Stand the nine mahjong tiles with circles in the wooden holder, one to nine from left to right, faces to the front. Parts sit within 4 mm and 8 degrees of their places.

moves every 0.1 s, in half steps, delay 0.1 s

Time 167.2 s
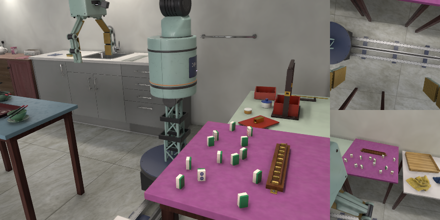C520 R428543530500600500457500410176e464361587

hold
R516500498
R542502498500502500500
R572504497500504500500
R593506498500506500500
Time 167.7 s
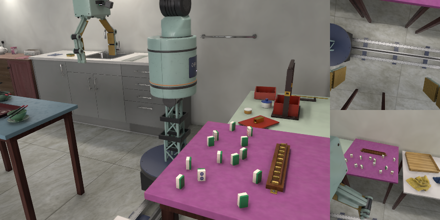C520 R434543529500600500456500410176e466361586

R604508496500506500500
R607512497502506499500
R606520495500506497500
R604528496
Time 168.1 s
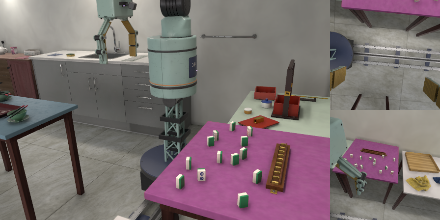C520 R456545529498600500451499413176e478359584

R602536496499504496500
R600542497499506496500
R597548497500506497500
R596552498500506497500
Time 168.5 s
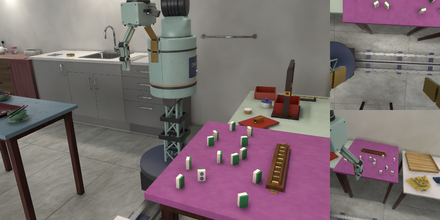C520 R478553528498600500448499415176e490361577

R592556496499506496500
R590560498499506496500
R590560498499506496500
R592560496499504496500
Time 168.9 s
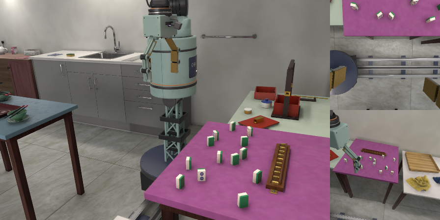C520 R497565528498600500444499417176e501368565

R589560496499504496500
R586558496499506496500
R574550497
R553536499500504497500
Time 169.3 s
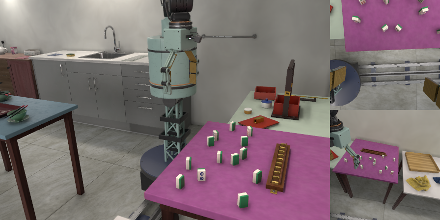C520 R516578527499600500440500420176e515377554

R532520498
hold
hold
R502502496499498498460
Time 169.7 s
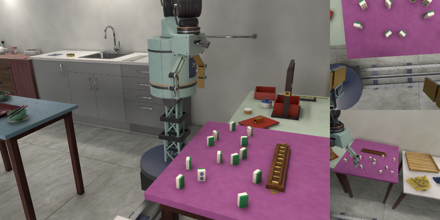C520 R522581527499600501439500421176e521381550

R514508482499486498460
R528516465499474498460
R542524444500460500460
R554532429500450500460
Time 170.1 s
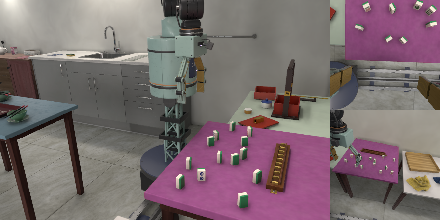C520 R526584522500600500450500413149e523383548

R560534422500444500460
R560534422499444498460
R560534422496444498460
R560536422496444498460
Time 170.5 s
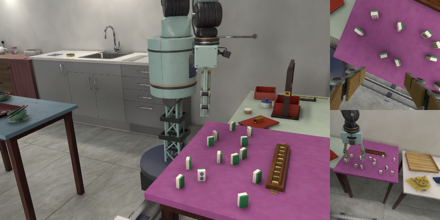C520 R538591505499600502489502401091e532393541

R562534423496444498460
R560534422496444498463
R560534422496444498500
R559534423496444498500
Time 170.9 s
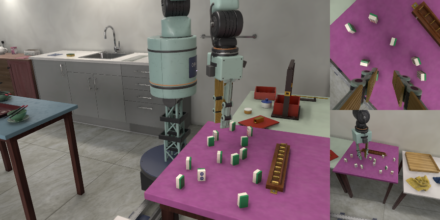C520 R551598489499600502531502405034e541404535

R557534424495446497500
R554532429495450497500
R542524444496460498500
R529516462496474498500
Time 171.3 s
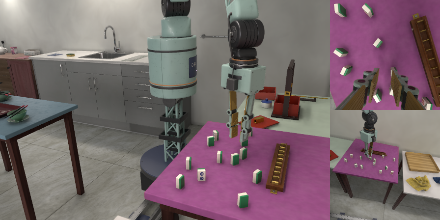C520 R563605473499600502564502423033e549416529

R514508482496486498500
hold
hold
R497500500
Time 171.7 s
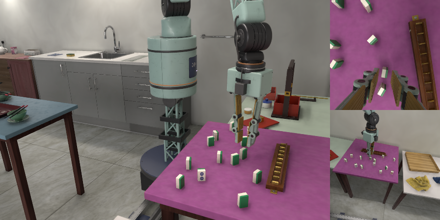C520 R566606470499600501571501430033e552420527

hold
hold
R498514501
R497530500500502500500
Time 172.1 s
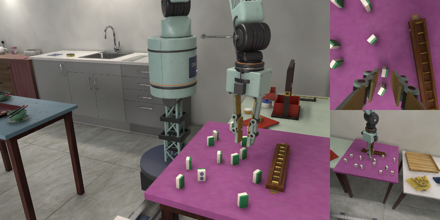C520 R566607470500600500571500430033e551420528

R497542500
R500540500
R500528500499500498500
R500518500
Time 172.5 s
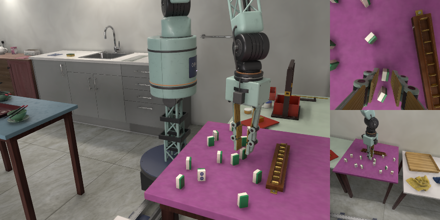C520 R565615470500600501571501429033e552426525

hold
hold
hold
hold
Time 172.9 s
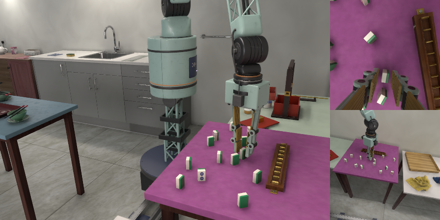C520 R565616470500600500571500429033e551428524

hold
R500500500500500500479
hold
hold
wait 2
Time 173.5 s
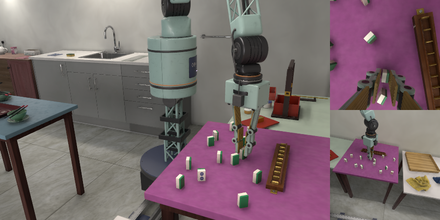C520 R565616470500600500571500429016e551428524

hold
R500488500
R502466499500496500494
R512442503500492500500
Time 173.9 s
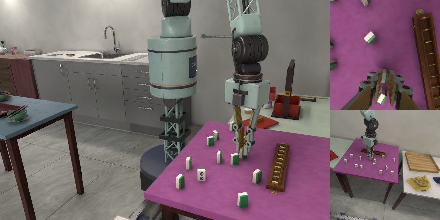C520 R565615470500600500571500429015e551427524

R533426510500486500500
R556430517501482502500
R580448521501480502500
R595476524503480500500
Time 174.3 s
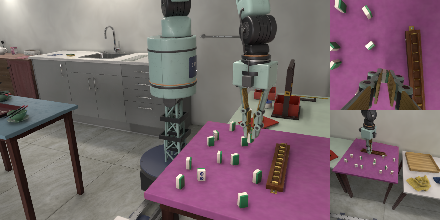C520 R574600472500600499578499437015e555416531

R602492526503480500500
R600498526502480499500
R595500527500480497500
R579504522500484497500
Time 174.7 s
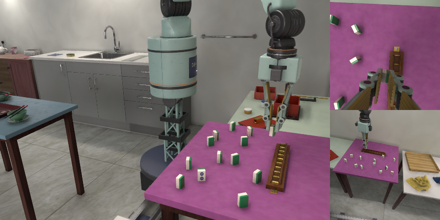C520 R595598478499600500586501450015e569415537

R551516513500490497500
R525518506500494497500
R507510502
hold
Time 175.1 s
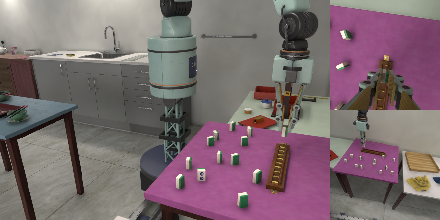C520 R605601480499600500590501456015e577417539

hold
R498514501
R498530501
R497542500
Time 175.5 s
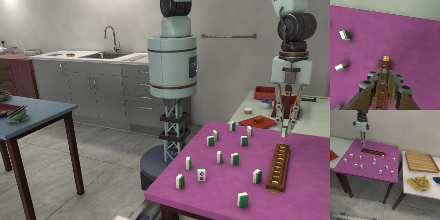C520 R605602481500600500590500456015e577418538

R497540500
R500534500
R500528500
R500518500
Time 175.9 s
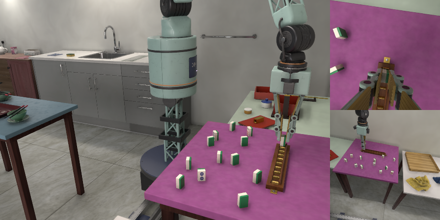C520 R604611481500600500590500456015e578424535

R500510500
R500506500
hold
hold
R500502500500500500517
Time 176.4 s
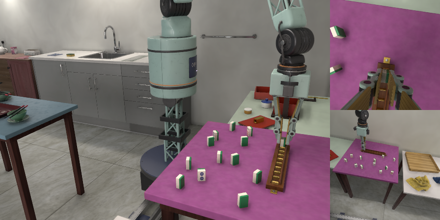C520 R604612481500600500590500456015e579426534

hold
hold
hold
R500486500
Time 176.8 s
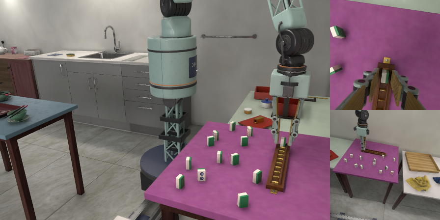C520 R604613481500600500590500456032e579426534

R500464500
R487446493500506500500
R460446478500516500500
R434464465500524500500
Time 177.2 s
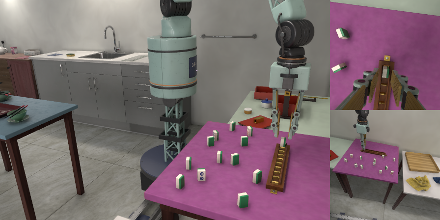C520 R602605480500600499588500453032e577421536

R417486456502532499500
R409502452503536500500
R405510450501538502500
R407508451498536501500
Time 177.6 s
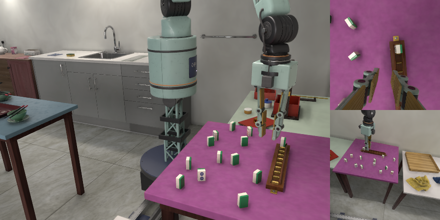C520 R584602470501600501575500434032e564419532

R407506451498536501500
R407506451498536501500
R409508450500538503500
R409508452500538503500
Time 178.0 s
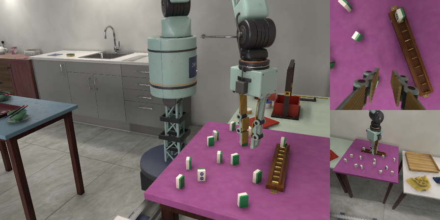C520 R565604460501600501554500416032e550422526

R407508451498536501500
R407506451497536502500
R406506452497536502500
R409508452497536502500
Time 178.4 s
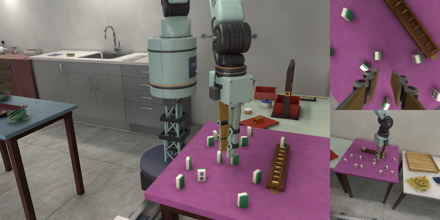C520 R545605449501600501529501404032e536427521

R410506454498536501500
R425506460498530501500
R445506469498522501500
R468504482497514502500
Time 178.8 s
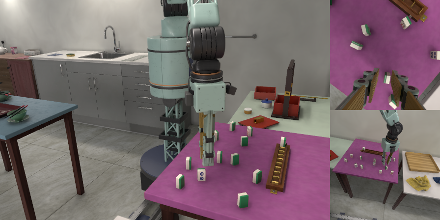C520 R527606440501600501505501400032e523433518

R488500492
hold
hold
hold
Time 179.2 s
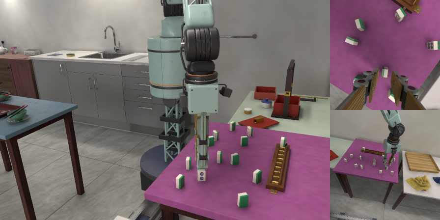C520 R525607438501600500500500400032e521434517

R500514500501496502500
R500530503500494500500
R501542502500496500500
R500538503
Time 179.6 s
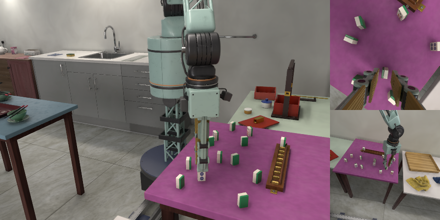C520 R525611439500600500503500400032e521436516

R500528500
R500518500
R500508500
hold
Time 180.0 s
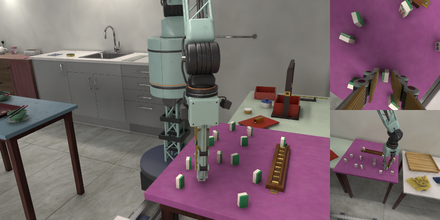C520 R525616439500600500503500400032e521441514

hold
hold
R500500500500500500480
R500500500
hold
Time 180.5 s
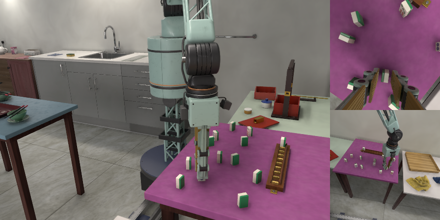C520 R525616439500600500503500400032e521441514

hold
R500500500500500500494
hold
R500496500
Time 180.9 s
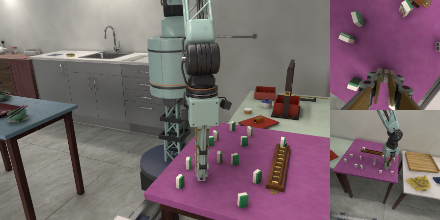C520 R525616439500600500503500400015e521441514

R503472500500510500500
R508446504500524500500
R528424513500544500500
R554422523501560502500
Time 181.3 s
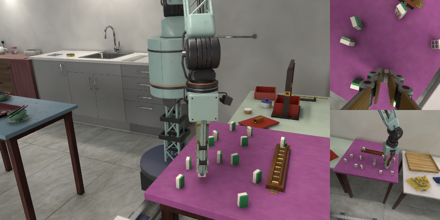C520 R525611439500600500495500400015e522436516

R579444535503568500500
R592470542503570500500
R597492545504568499500
R600496546503568498500
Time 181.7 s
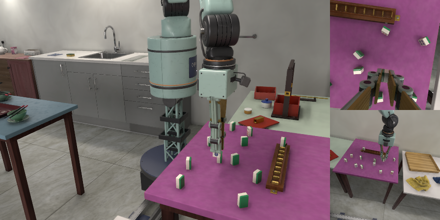C520 R540599446500600499449499414015e532424522

R600500546502568499500
R600502546502568499500
R597500545502568499500
R597498545502568496500
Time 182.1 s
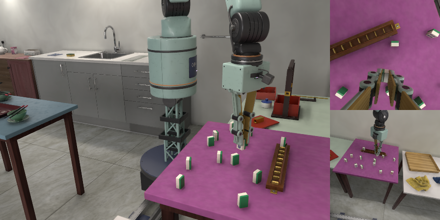C520 R561598456499600499414499450015e547420526

R599498544502568496500
R599500544502568499500
R597502545502566499500
R597500545500566497500
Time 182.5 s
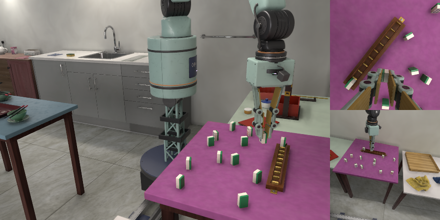C520 R582598465499600499400499498015e561418531

R584504538500560497500
R560514527502544499500
R532518515502526496500
R511510504
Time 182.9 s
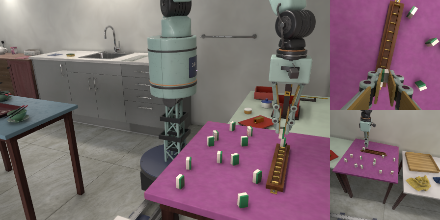C520 R600599473498600499408499539015e574419536

hold
hold
hold
R500514500
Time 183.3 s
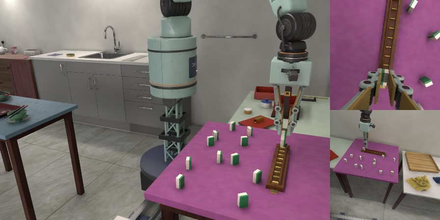C520 R601601474501600500410501544015e573419536

R499530498
R499542498
R498540501
R498536501
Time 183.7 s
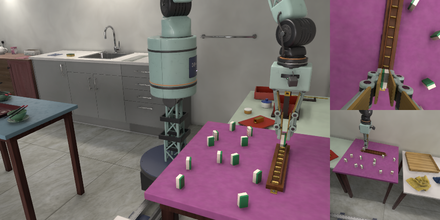C520 R601606474500600500410500543015e574424534

R500528500
R500518500
R501512502
hold
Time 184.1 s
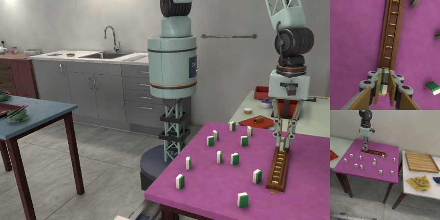C520 R601612474500600500410500544015e575428532

hold
R500500500
hold
hold
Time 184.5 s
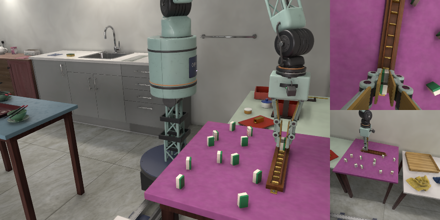C520 R601612474500600500410500543015e575428532

hold
R500500500500500500517
hold
hold
hold
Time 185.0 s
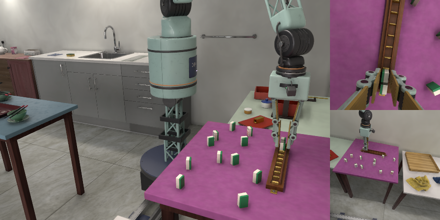C520 R601612474501600500410501543031e575428532

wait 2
R500492500
R500470500
R495450507501502502500
R486440524501504502500
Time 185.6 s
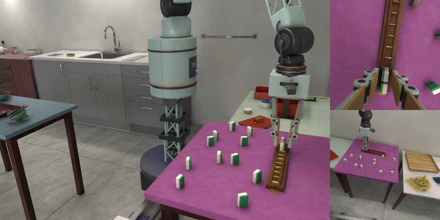C520 R601610474501600500410501543032e575426533

R476450544500506500500
R462476568500508500500
R453502586501510502500
R450514591503510500500
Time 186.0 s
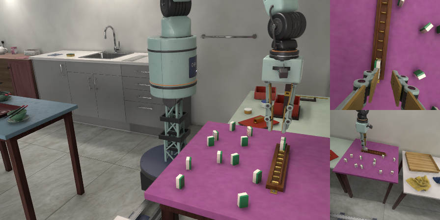C520 R596600483501600499412501547032e572414538

R446512593503510500500
R447512591504510502500
R448512592504510502500
R451514593504510502500
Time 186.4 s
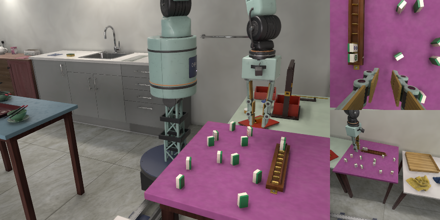C520 R585603502501600498416502554032e569407541

R450512591504510502500
R453512588504510502500
R456510580504508502500
R466508560504506502500
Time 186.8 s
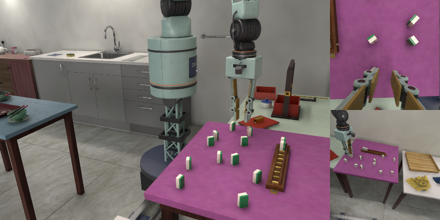C520 R574605522501600498420502560032e566404542

R479506537504504502500
R491504517
hold
hold
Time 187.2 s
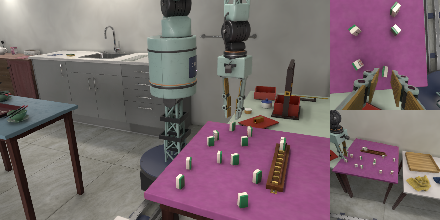C520 R569606531500600499422501562032e565404541

hold
R499516498
R499530498
R500540500
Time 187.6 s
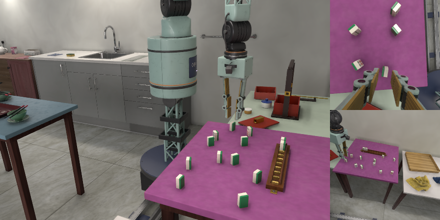C520 R569607531500600500422500562032e565406541

R500536500
R500528500
R502518499
R500508500
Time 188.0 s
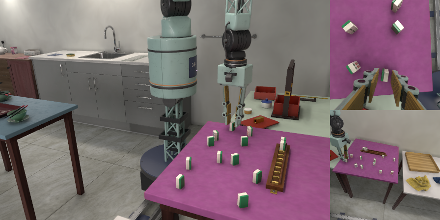C520 R569615530500600500422500562032e567413537

hold
hold
hold
R500500500500500500480
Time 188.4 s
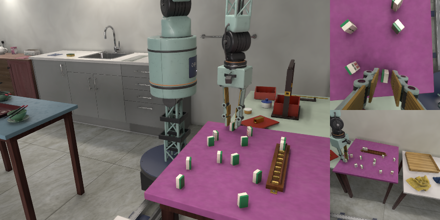C520 R569616530500600500422500562032e567414536

hold
hold
hold
hold
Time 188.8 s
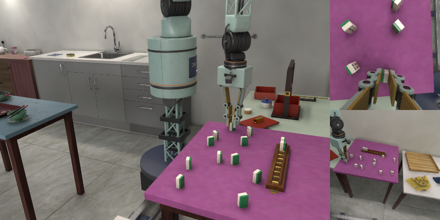C520 R569616530500600500422500562016e567414536

R500500500500500500494
hold
hold
R500496500
R502474499
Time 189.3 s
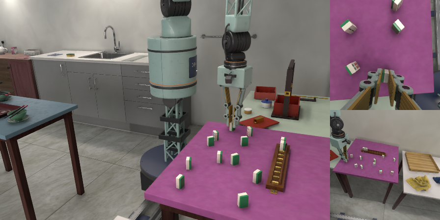C520 R569616530500600500422500562015e567414536

R504448492500498500500
R512428473500494500500
R523424449501492502500
R534444424503492500500
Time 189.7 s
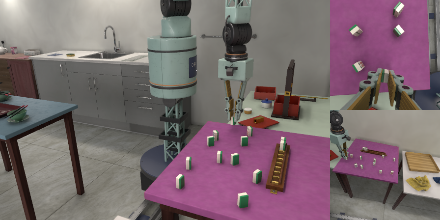C520 R570607528500600499421501561015e565405541

R542468408503492500500
R545490398500490500500
R547498399497490500500
R546502397495492497500
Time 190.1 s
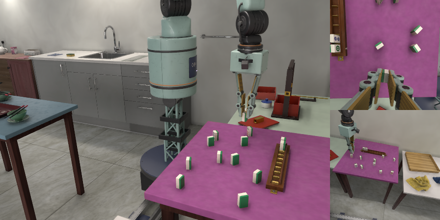C520 R578598510499600502417498555015e565402543

R546502397495492497500
R546502397496490498500
R547502399496490498500
R546504400494492499500
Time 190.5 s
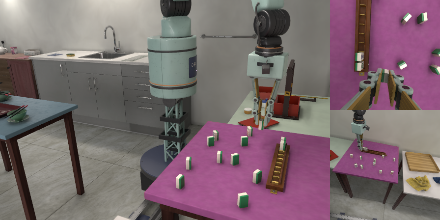C520 R588598488499600502413498550015e568410539

R544504407493492498500
R532512431495494497500
R519520459495496497500
R508516481
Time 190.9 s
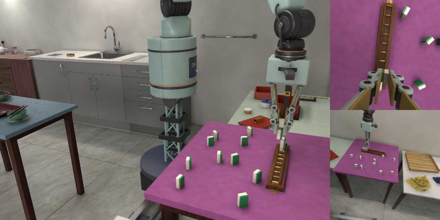C520 R597599470499600502411498545015e570421534

hold
hold
hold
R501516502501500502500
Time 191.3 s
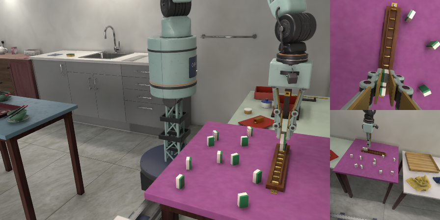C520 R598601467500600500410501544015e571422533

R501530502
R500542500
R499538498
R500534500
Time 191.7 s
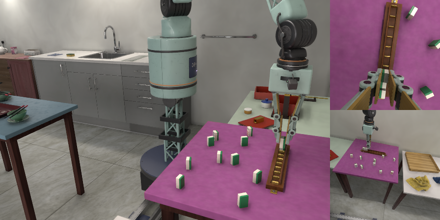C520 R598606467499600501410499544015e572426531

R500528500
R500518500
R500512500
hold
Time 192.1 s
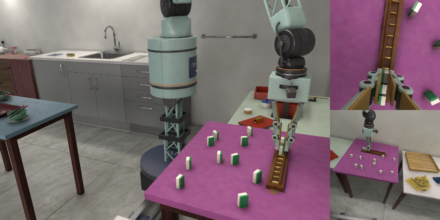C520 R598612467500600500410500544015e572431529

hold
R500504503500500500517
hold
hold
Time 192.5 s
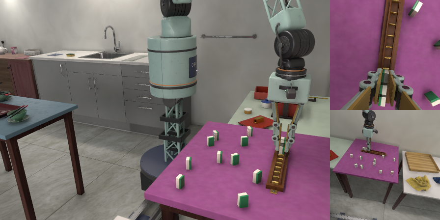C520 R598613467500600500410500544015e572431529

hold
hold
hold
R500494497
R498472497
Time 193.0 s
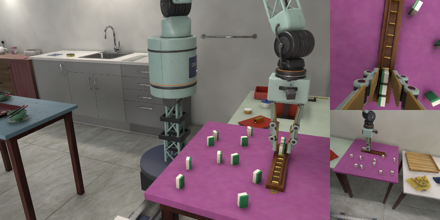C520 R598613467500600500410500544033e572431529

R491450489500502500500
R469450461500512500500
R445466431502524499500
R429490416502532499500
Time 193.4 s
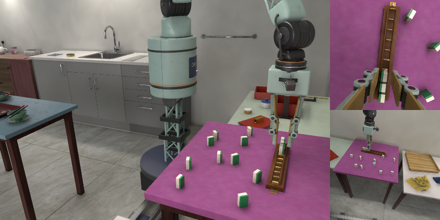C520 R595605464500600499412500547032e569426530

R426502410500536500500
R428508409500538500500
R426508410498540501500
R426506410496538501500
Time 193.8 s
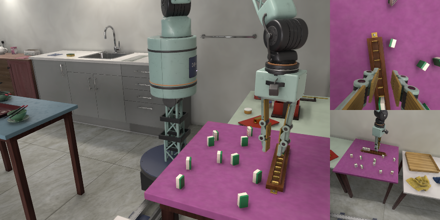C520 R581604445500600502427499568032e557434523

R426508410496538501500
R425508409496538501500
R426510410496538501500
R428508412496538501500
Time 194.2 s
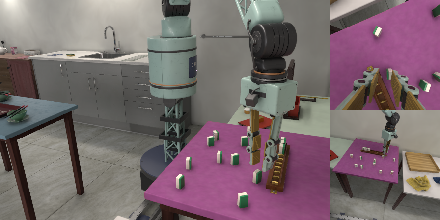C520 R565605427500600502449499586032e546447516

R430508415496536501500
R445508431496528501500
R463506453496520501500
R483504475496510501500
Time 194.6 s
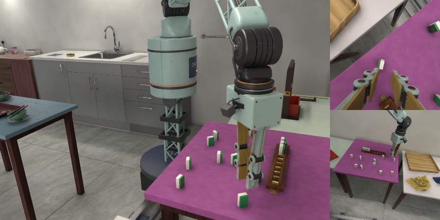C520 R551606410501600502472498596032e537464510

hold
hold
hold
R499514498498502501500
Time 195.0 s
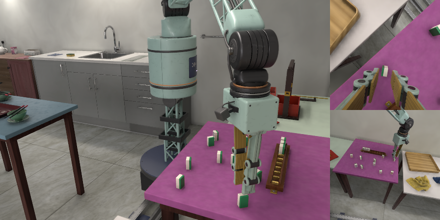C520 R549607407501600501476499597032e535467509

R499532498
R499542498500502500500
R499538498
R500528500
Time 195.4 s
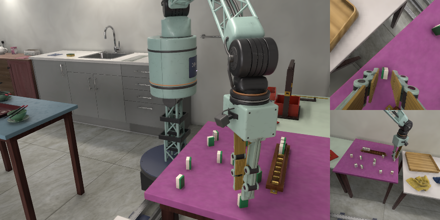C520 R549612406500600501477499597032e535471509

R501520502
R500506500
hold
hold
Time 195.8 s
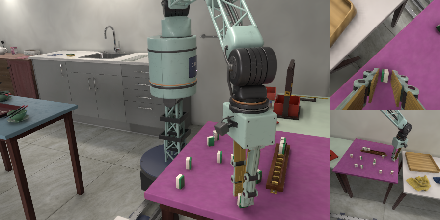C520 R549616406500600500477500597032e535474508

hold
R500500500500500500480
hold
hold
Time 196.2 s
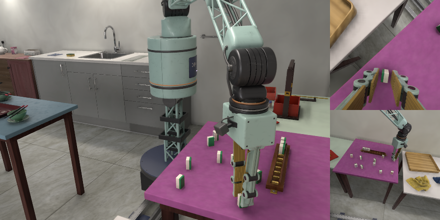C520 R549616406500600500477500597032e535474508

hold
hold
R500500500500500500494
hold
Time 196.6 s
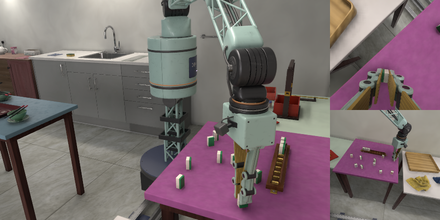C520 R549616406500600500477500597015e535474508

hold
R500496500
R501472502500496500500
R507446505500488500500
R521422524500478500500
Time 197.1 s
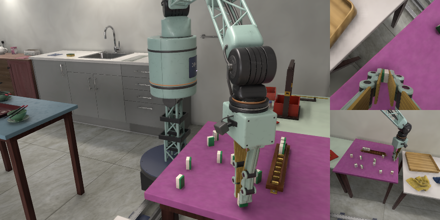C520 R549615406500600500476500597015e535472509

R539424546501470502500
R556442568501466502500
R569468581504464502500
R574490587506464501500
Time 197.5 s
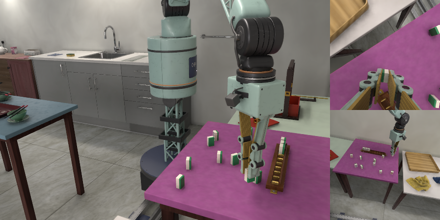C520 R556599415501600498457502590015e540450514

R575496586506464501500
R574500587504464499500
R574502587504464499500
R574500587504464499500
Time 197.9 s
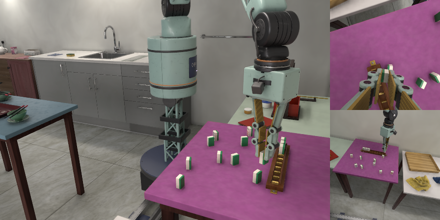C520 R572598433500600498435501576015e551435521

R574500584503464500500
R573502585503466500500
R569502581503468500500
R550510560504474499500
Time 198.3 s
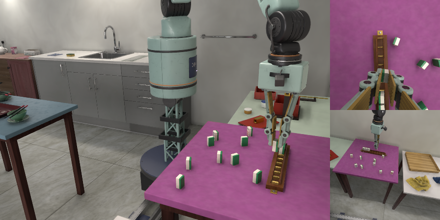C520 R587598452500600498417501556015e562426528

R530516535504484499500
R514514514504492499500
hold
hold
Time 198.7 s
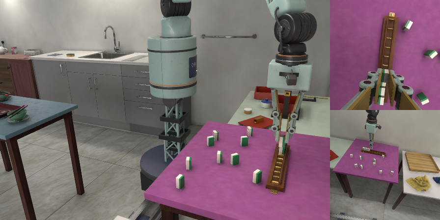C520 R595601461500600499410500544015e568425531

hold
R497516500
R497530500
R499542498
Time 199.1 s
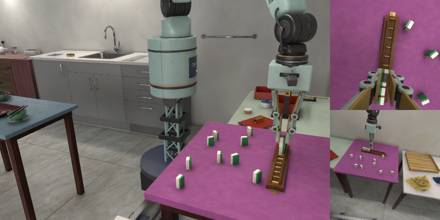C520 R595601461500600500410500544015e568426530

R500540500
R502534499
R500528500
R500520500
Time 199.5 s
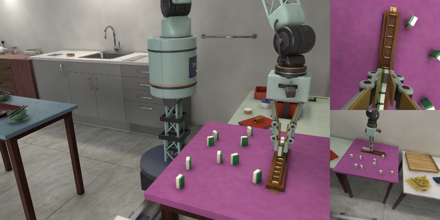C520 R594610461500600500410500544015e569432528

R500512500
hold
hold
R500500500
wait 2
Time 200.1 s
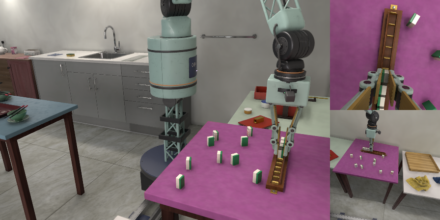C520 R594612461500600500410500544015e569434527

hold
R500500500500500500517
hold
hold
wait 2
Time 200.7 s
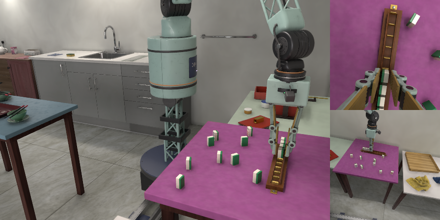C520 R594613461500600500410500544033e569434527

hold
R500492500
R500472500
R494452499
R478440502500496500500
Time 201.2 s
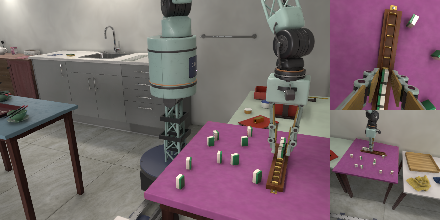C520 R594610461500600500410500544032e569432528

R454450506502494499500
R425476508503492500500
R407504508503490500500
R399518508503490500500
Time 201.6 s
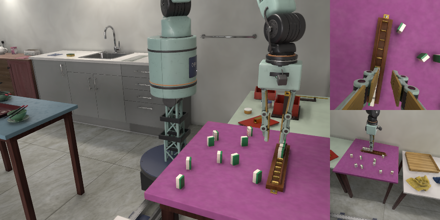C520 R585600462500600499409500540032e562422530

R398516509501490502500
R398514509501490502500
R401514510501490502500
R403512510500490503500
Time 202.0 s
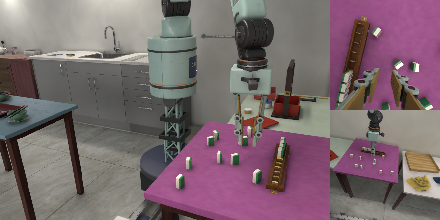C520 R564604463501600500406501533032e548421527

R415512509500490503500
R438508506
R461506503501496502500
R484502502
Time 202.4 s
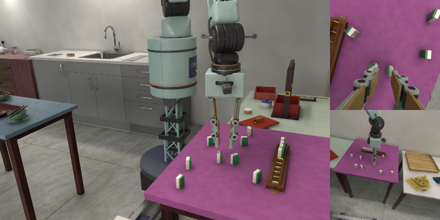C520 R546606465501600500404501527032e536420525

hold
hold
R500500500
R500506500
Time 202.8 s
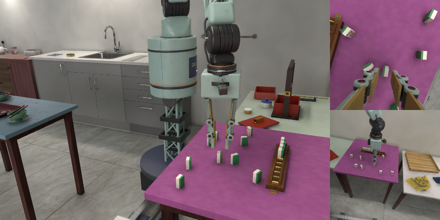C520 R544606465501600500403501526032e535420524

R500520500
R500532500
R499540498
R499536498
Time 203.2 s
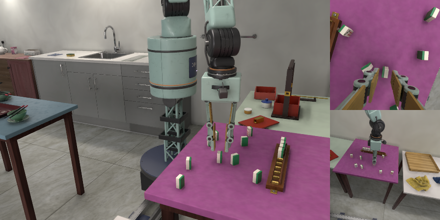C520 R544610465500600500403500526032e535423523

R500524500
R500514500
R500506500
hold
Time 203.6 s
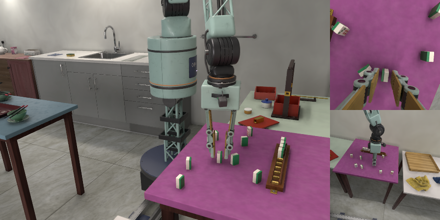C520 R544616465500600500403500526032e535428521

hold
hold
R500500500500500500480
hold
hold
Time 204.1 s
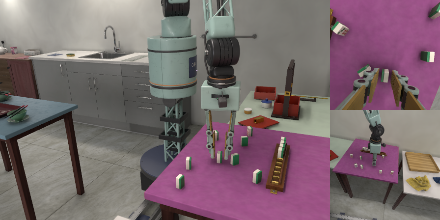C520 R544616465500600500403500526032e535428521

hold
hold
R500500500500500500494
hold
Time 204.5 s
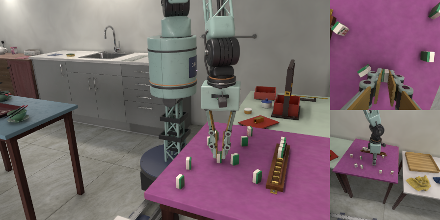C520 R544616465500600500403500526015e535428521

hold
R500492500
R502472499
R509448498500502500500
R526430495501506502500
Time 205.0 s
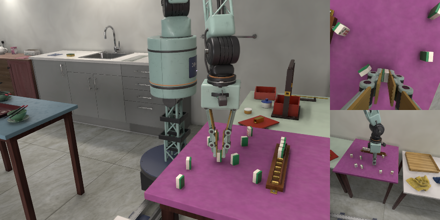C520 R544614465500600500403500526015e535426522

R550428489501510502500
R573446483501510502500
R588470479500510500500
R596490480502508499500
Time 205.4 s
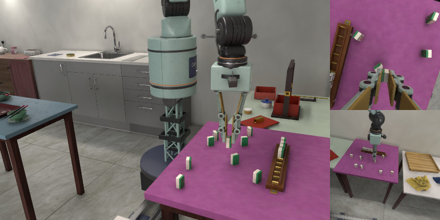C520 R553600463500600499405500532015e541417527

R598498479500508497500
R598500476499510498500
R597500477499510498500
R595500478498508497500
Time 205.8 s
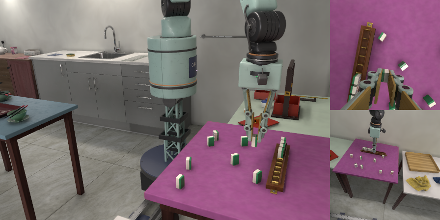C520 R574598458499600501408499538015e555421528

R580506482498508497500
R554514488498506497500
R528518493
hold
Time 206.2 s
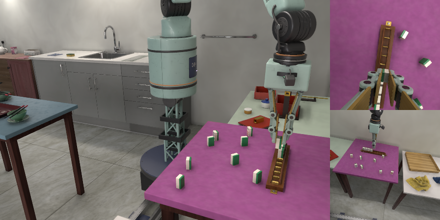C520 R591599455499600501410498544015e565427528

R500502500
hold
hold
R497516500
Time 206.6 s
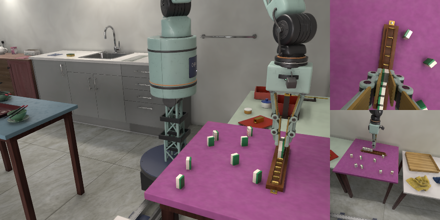C520 R592601454500600500410500544015e565428528

R499530498
R499542498
R500540500
R500536500
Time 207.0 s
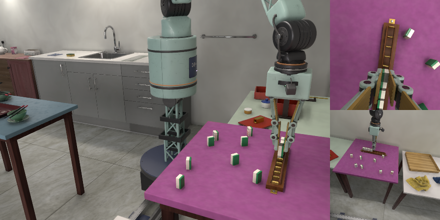C520 R591606454500600501410500544015e566432526

R500528500
R500516500
R500512500
hold
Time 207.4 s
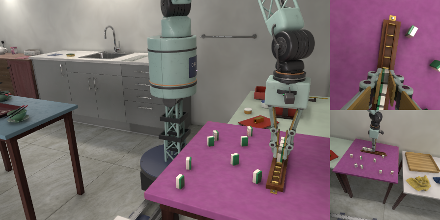C520 R591612454500600500410500544015e566436525

hold
R500500500
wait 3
R500500500500500500517
hold
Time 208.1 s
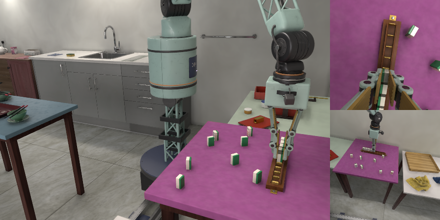C520 R591612454500600500410500544015e566437525

hold
hold
R500490500
R500468500
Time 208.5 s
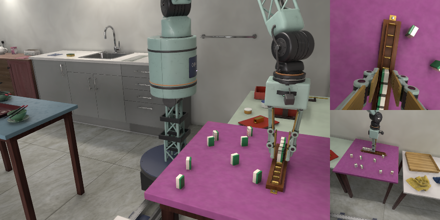C520 R591612454500600500410500544032e566437525

R498448514500498500500
R494448548500490500500
R489466580501484502500
R488488601501478502500
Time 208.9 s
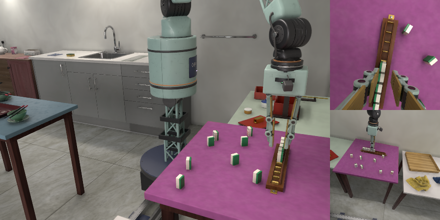C520 R591603461501600499408501539032e565427528

R487504610503476500500
R488510614503476500500
R487510612504474502500
R488512614504474502500
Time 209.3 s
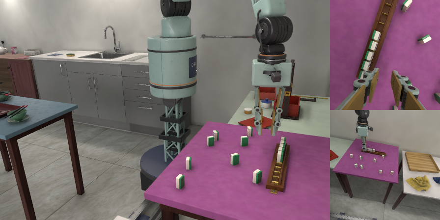C520 R588604484501600498403501523032e567415535

R487510612504476502500
R486510611504476502500
R489510598506478501500
R491508576506482501500
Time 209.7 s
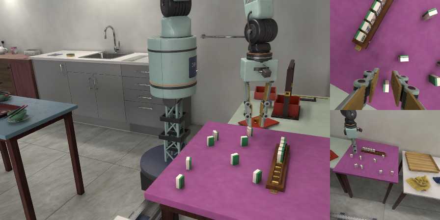C520 R585605508501600498400501504032e570409541

R494506548504488502500
R497502522504496502500
hold
hold
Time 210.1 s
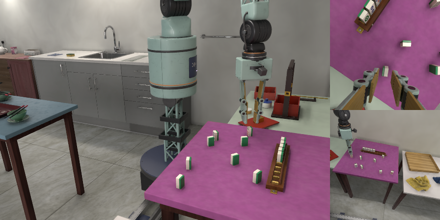C520 R584606517500600499400500498032e572407543

hold
R500516497
R500532497
R502540499
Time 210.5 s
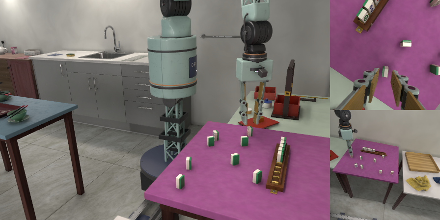C520 R584608516500600500400500498032e572408542

R500536500
R500528500
R500520500
hold
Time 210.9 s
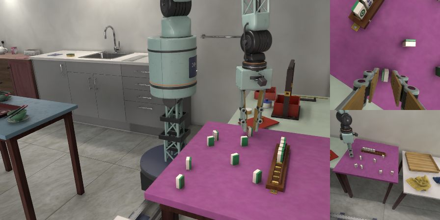C520 R584616516500600500400500498032e574415538

hold
R500500500
hold
R500500500500498500480
hold
R500500500500500500500
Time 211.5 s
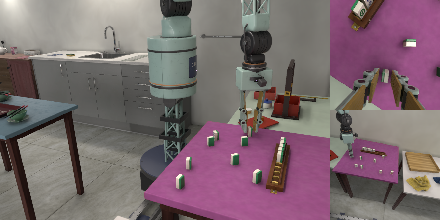C520 R584616516500600500400500497032e574416538

hold
hold
R500500500500500500494
hold
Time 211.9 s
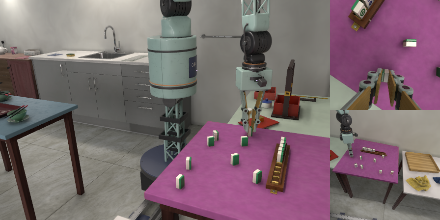C520 R584616516500600500400500497015e574416538

hold
R500496500
R499474498500502500500
R499448493500506500500
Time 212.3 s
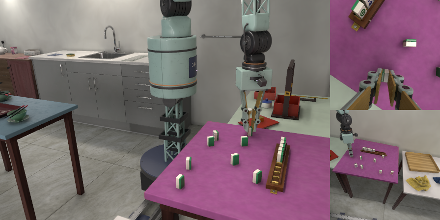C520 R584615516500600500400500497015e574416538

R502428470500512500500
R503426446503518500500
R505444419503520500500
R507466400501520502500
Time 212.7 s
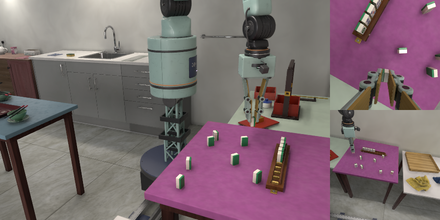C520 R584601508500600500400500508015e570405543

R507490390500518500500
R506498388497518500500
R506502388494520499500
R506502388494520499500
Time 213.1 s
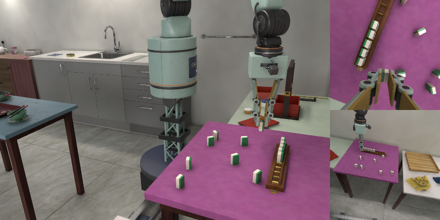C520 R586598485500600502402499522015e566409538

R506502388494520499500
R507502390496520498500
R507504390494520499500
R505506397494518499500
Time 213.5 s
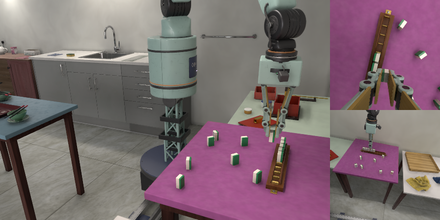C520 R588598462500600502407499536015e563420531

R503512426494512499500
R502518455494508499500
R502516480
R501508494
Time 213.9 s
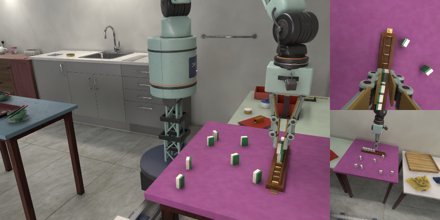C520 R588600448500600502410499544015e562431526

hold
hold
R498516501
R500530500
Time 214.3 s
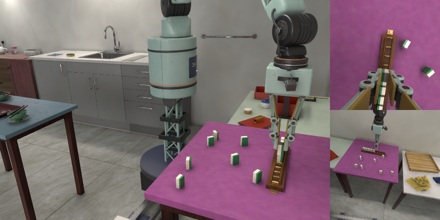C520 R588601448500600500410500544015e562431526

R500542500
R500540500
R500534500
R500528500
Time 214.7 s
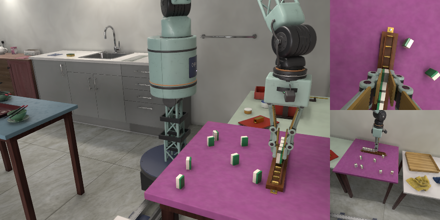C520 R588609448500600501410499544015e563437524

R500518500
R500512500
hold
hold
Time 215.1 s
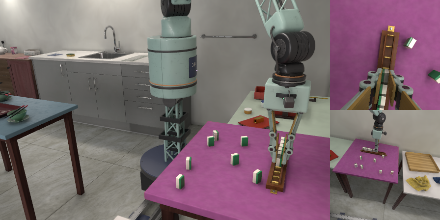C520 R588612448500600500410500544015e563440523

R500502500500500500517
hold
hold
hold
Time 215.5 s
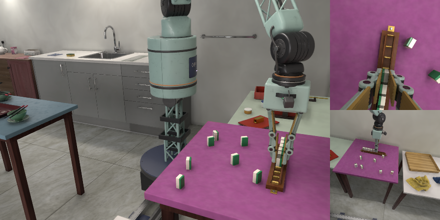C520 R588613448500600500410500544023e563440523

hold
R500500500
R500486500
R500460500
R483446488500508500500
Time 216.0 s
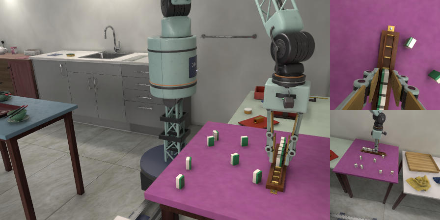C520 R588612448500600500410500544032e563439523

R455456469500522500500
R427484453502534499500
R413506444502540499500
R419518449502536499500
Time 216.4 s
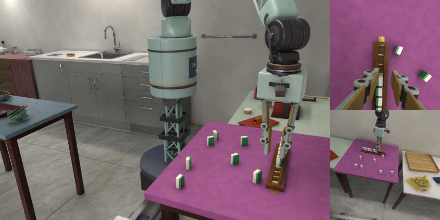C520 R580603442500600500417500556032e557435522

R442520462500528500500
R467510478498516501500
R488504492497506502500
R497502500
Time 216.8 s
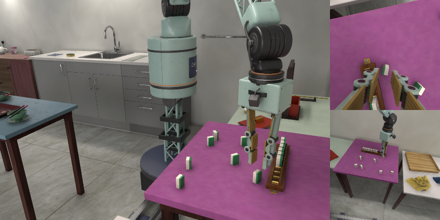C520 R567606434501600501431500572032e548442518

hold
hold
R500516500500502500500
R500530500
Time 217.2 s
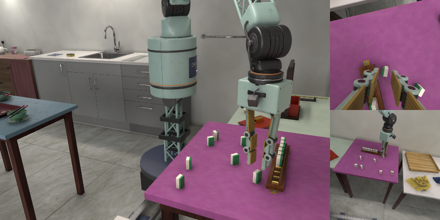C520 R567606434500600500431500572032e548441518

R499540498
R500536500
R500528500
R500520500
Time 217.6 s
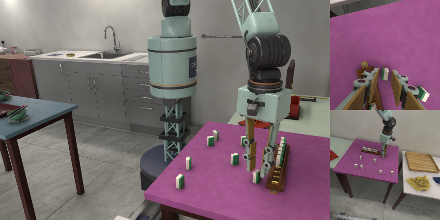C520 R567613434500600501432500573032e548447516

hold
hold
hold
R500500500500500500480
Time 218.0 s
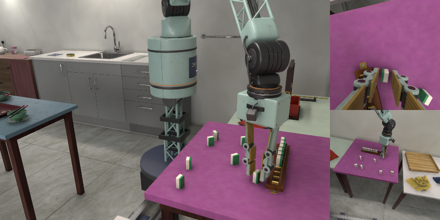C520 R567616434500600500432500573032e548449516

hold
hold
hold
R500500500500500500494
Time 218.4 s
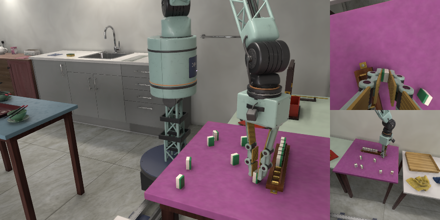C520 R567616434500600500432500573016e548449516

hold
R500486500500498500500
R502460499500494500500
R511432504500484500500
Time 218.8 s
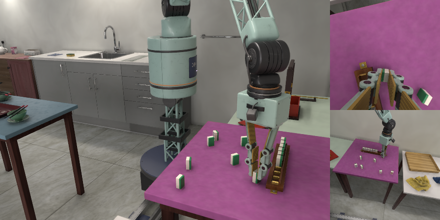C520 R567615434500600500431500573015e548448516

R528416513501472502500
R554428523501464502500
R580458534501464502500
R580494534503470500500
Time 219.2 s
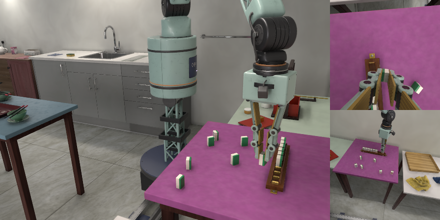C520 R572600436501600499419501559015e551435521

R557514524503478500500
R530516512502488499500
hold
hold
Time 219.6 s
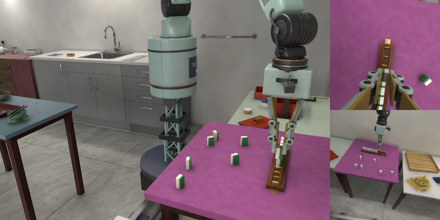C520 R585600441499600500410499545015e560435523

R498500501
hold
hold
R500516500
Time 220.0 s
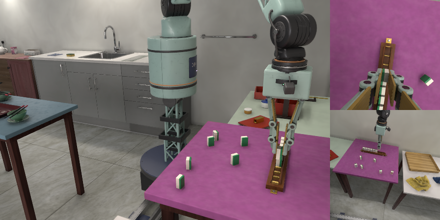C520 R585601441500600500410500545015e560435523

R502530499
R502542499
R500540500
R500534500
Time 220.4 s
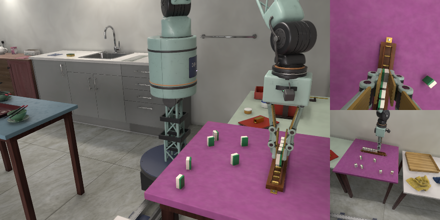C520 R585606441500600501410500545015e560439522

R500528500
R500518500
R500512500
hold
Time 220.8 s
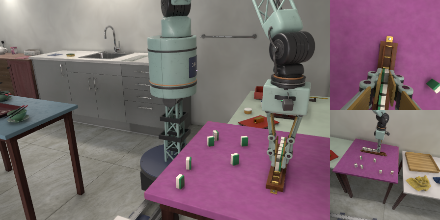C520 R585612441500600500410500545015e561444520

hold
R500500500
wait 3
R500500500500500500517
hold
hold
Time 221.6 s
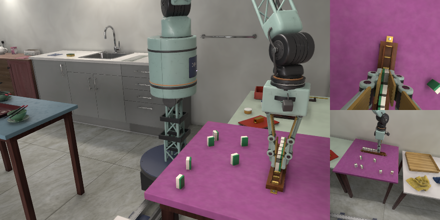C520 R585612441500600500410500545015e561444520

hold
hold
hold
R500492500
R500470500
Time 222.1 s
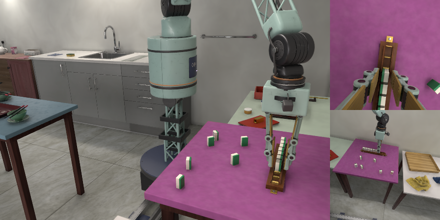C520 R585612441500600500410500545032e561444520

R496448508500496500500
R486438524500490500500
R473450547501484502500
R461476569503480500500
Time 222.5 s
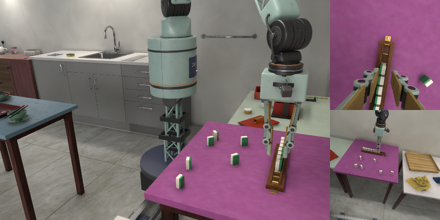C520 R583602445500600499408501540032e559435523

R453502586503478500500
R446512593503476500500
R448510595504476502500
R448508595504476502500
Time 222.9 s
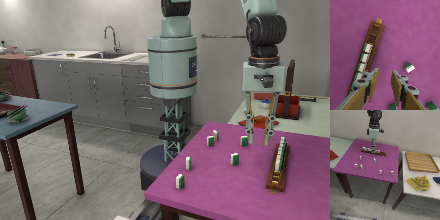C520 R573602463501600498403501524032e555421528

R448510592504476502500
R448510595504476502500
R448510592504476502500
R448512592504476502500
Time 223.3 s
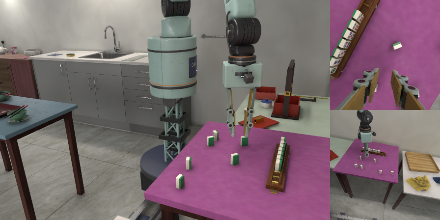C520 R562603483501600498400501506032e550412531

R448512592504476502500
R450510591504476502500
R455508582504480502500
R466508560504486502500
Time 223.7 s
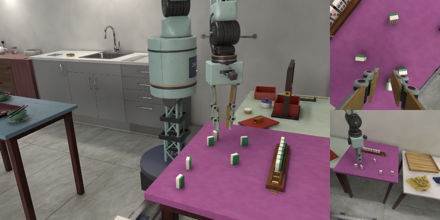C520 R551606502501600498401501488032e545407533

R481506538504490502500
R492502516
R498500504
hold
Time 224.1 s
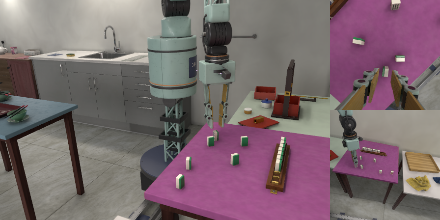C520 R547606509501600499402500482032e542406533

hold
hold
R500516500
R500532500
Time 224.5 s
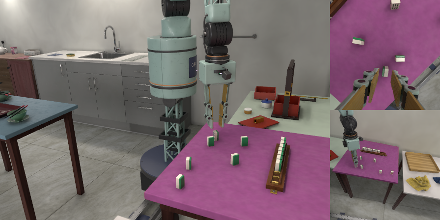C520 R547607509500600500402500482032e542406533

R499540498
R498536501
R500528500500500500500
R500520500
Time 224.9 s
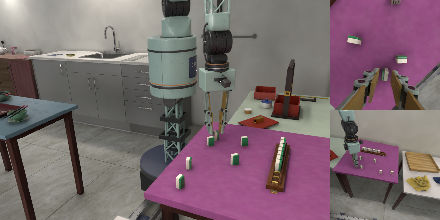C520 R547614509500600500402500483032e543413530

hold
hold
hold
hold
R500500500500500500480
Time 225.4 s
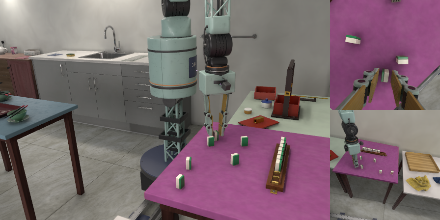C520 R547616509500600500402500483032e543415528

hold
hold
hold
hold
R500500500500500500494
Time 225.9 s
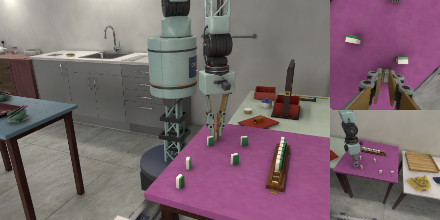C520 R547616509500600500402500483016e543415528

hold
hold
R502496499
R502474499500502500500
R502446493500506500500
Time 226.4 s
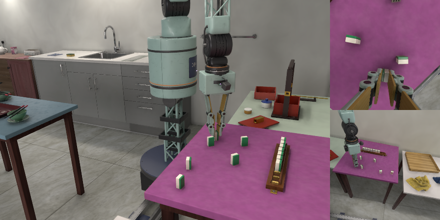C520 R547616509500600500402500483015e543415528

R512426473500514500500
R524426450503520500500
R537446425503522500500
R544468407500522500500
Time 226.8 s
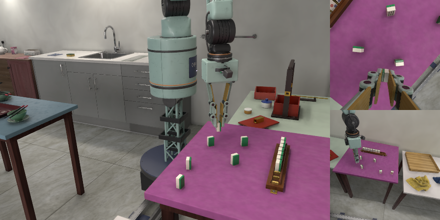C520 R550602503500600500400500492015e543404535

R546490397500522500500
R547500399499522498500
R547502399496522498500
R547502399494522499500
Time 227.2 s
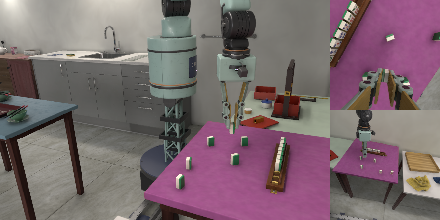C520 R559598483499600503400499508015e547408533

R547502399494522499500
R547504399494522499500
R546502397495522497500
R547502399495522497500
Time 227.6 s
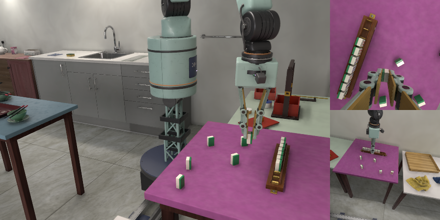C520 R570598461499600502403498525015e552419528

R547504399496522498500
R545504406494520499500
R534514430493514498500
R519520457493510498500
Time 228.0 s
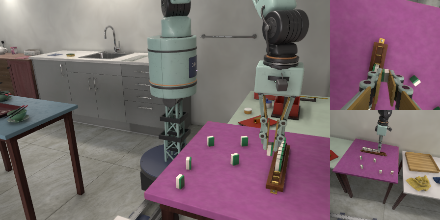C520 R579598441499600503408498540015e556434522

R508518481
hold
hold
hold
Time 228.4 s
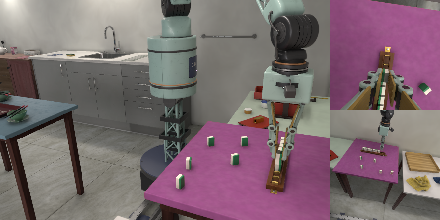C520 R582601435500600500410500544015e557440521

R499514498
R499530498
R499542498
R500542500
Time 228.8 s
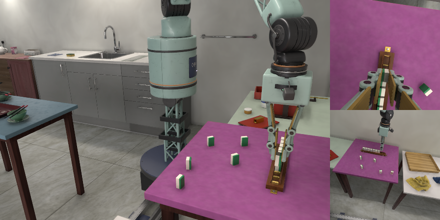C520 R582603435500600500410500544015e557442520

R502534499
R500528500
R500520500
R500510500
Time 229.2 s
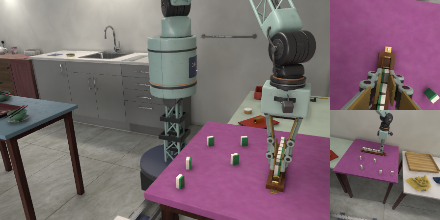C520 R582611435500600501410500544015e558447518

R500504500
hold
hold
R500500500
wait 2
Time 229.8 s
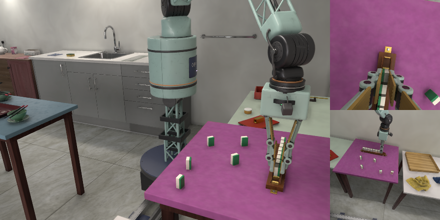C520 R582612435500600500410500544015e558448518

hold
R500500500500500500517
hold
hold
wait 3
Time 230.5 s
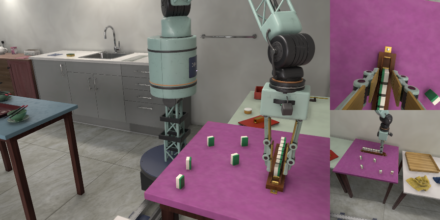C520 R582612435500600500410500544033e558448518

R500492500
R500468500
R491446502
R470438511500496500500
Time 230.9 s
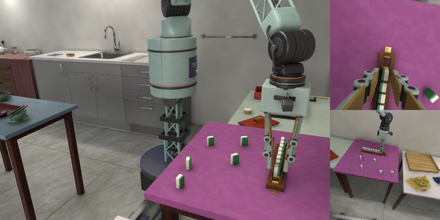C520 R582608435500600500410500544032e558446519

R444454519500492500500
R418480529502488499500
R402504534503488500500
R395514535503488500500
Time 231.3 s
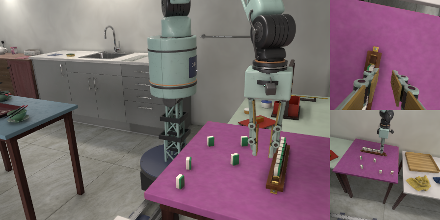C520 R568601439501600499407501538032e551433521

R395510535503488500500
R395512535501488502500
R396512534502488503500
R398510535502488503500
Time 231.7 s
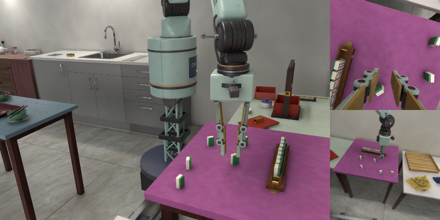C520 R546603447501600499404501529032e537427521

R398512535502488503500
R398512535501488502500
R407510530501488502500
R431506522502492503500
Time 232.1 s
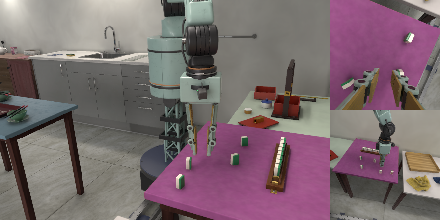C520 R524606454501600499402501520032e522424521

R458504515502496503500
R484502505
R496500501
hold
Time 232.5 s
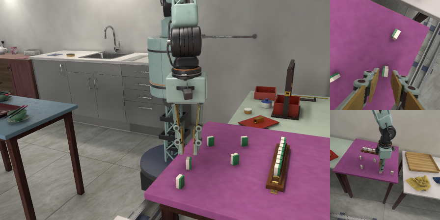C520 R516606457501600500402501517032e515423522

hold
R500514500
R500530500
R499540498500498500500
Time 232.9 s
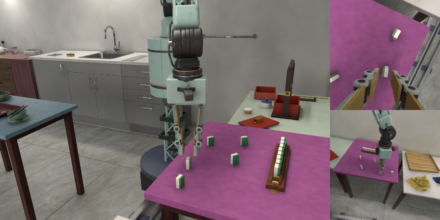C520 R516608457500600500402500517033e516424521

R499538498
R500530500
R501518502
R501506502
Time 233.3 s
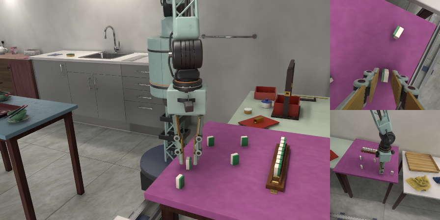C520 R516616456500600500401500516032e515430518

hold
hold
hold
R500500500500500500480
hold
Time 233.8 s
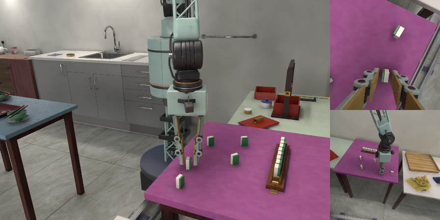C520 R516616457500600500401500516032e516431518

hold
hold
R500500500500500500494
hold
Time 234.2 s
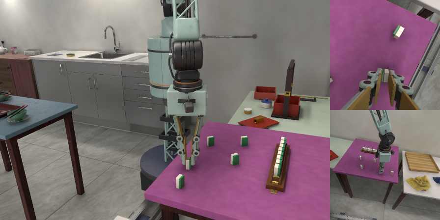C520 R516616457500600500401500516015e516431518

R500486500500502500500
R502462499
R515436493500506500500
R539422482500510500500
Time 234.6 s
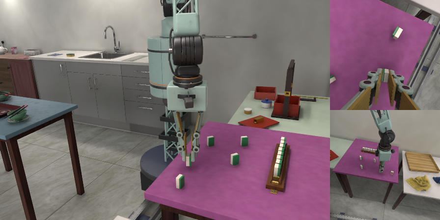C520 R516611456500600499402500518015e516428519

R564432472503510500500
R586456460503510500500
R596482454501512502500
R601494453500512500500
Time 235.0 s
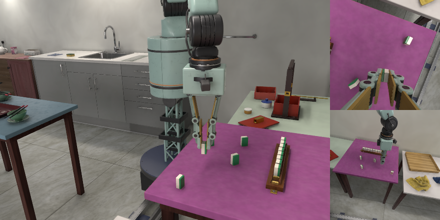C520 R531598450500600501403500526015e524421523

R602500455499510498500
R601502453498510497500
R601502453498512497500
R599502455496512498500
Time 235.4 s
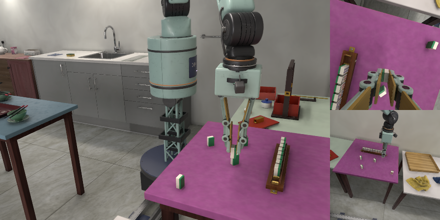C520 R553598440499600502406498534015e538429521

R600502456496512498500
R599502455496510498500
R583506463498508497500
R554516475498506497500
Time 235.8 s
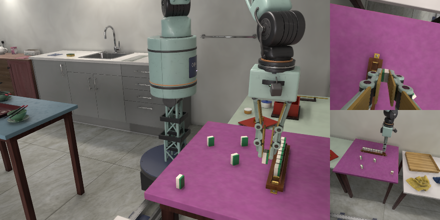C520 R574598431499600501409498542015e551439519

R526518487
R508510494
hold
R500500500499502498500
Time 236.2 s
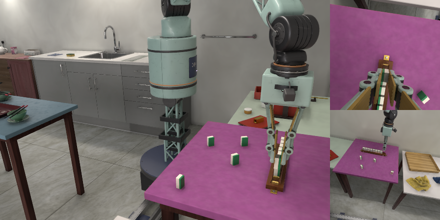C520 R579601428500600500410500544015e555445518

hold
hold
R498514501
R498530501
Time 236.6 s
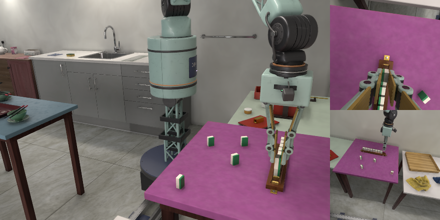C520 R579601428500600500410500544015e555444519

R499542498
R499542498
R500534500
R500528503
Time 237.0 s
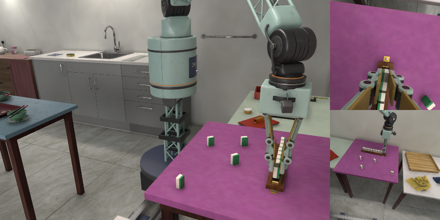C520 R579609428500600501410500544015e555450517

R500518500
R500512500
R500506500
hold
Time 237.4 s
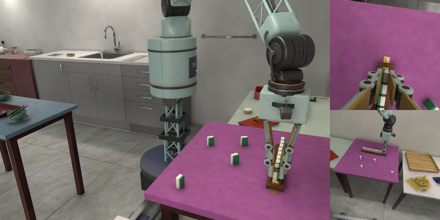C520 R579612428500600500410500544015e555453516

hold
R500500500
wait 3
R500500500500500500521
hold
hold
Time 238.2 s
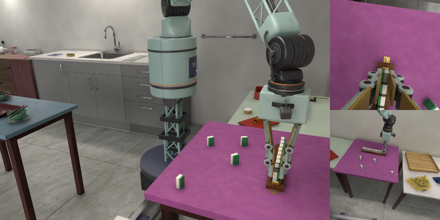C520 R579612428500600500410500544015e555453516

hold
hold
hold
R500492500
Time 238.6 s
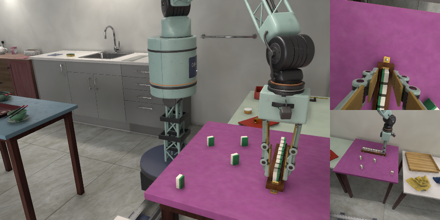C520 R579612428500600500410500544036e555453516

R500468500
R495440504
R484414515
R467412529
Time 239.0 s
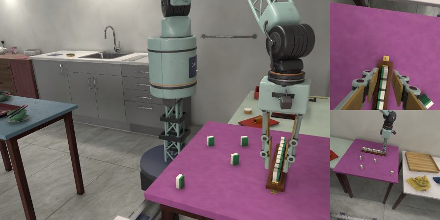C520 R578604429500600499410500544036e555447518

R443428548
R425450560
R420462566
R427468563
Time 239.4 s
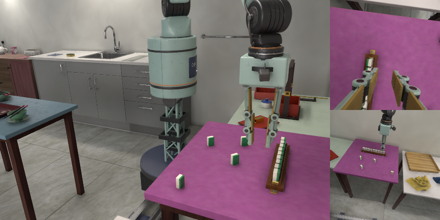C520 R565590439501600498410501544036e548426524

R445478546
R464486529
R484494512
R495500504
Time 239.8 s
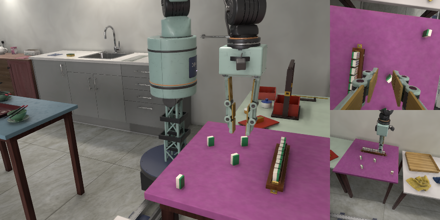C520 R555585448501600498410502544036e540414528

hold
hold
hold
hold
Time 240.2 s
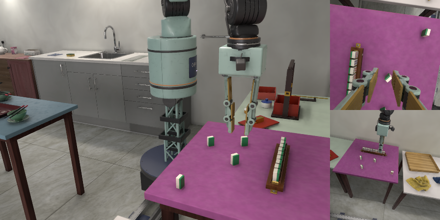C520 R555585448500600500410500544036e540415528

hold
hold
hold
hold
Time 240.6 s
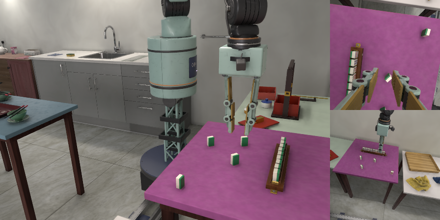C520 R555585448500600500410500544036e540415528

hold
hold
hold
hold
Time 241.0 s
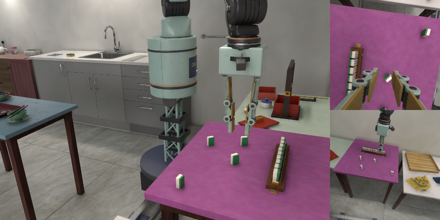C520 R555585448500600500410500544036e540415528

done
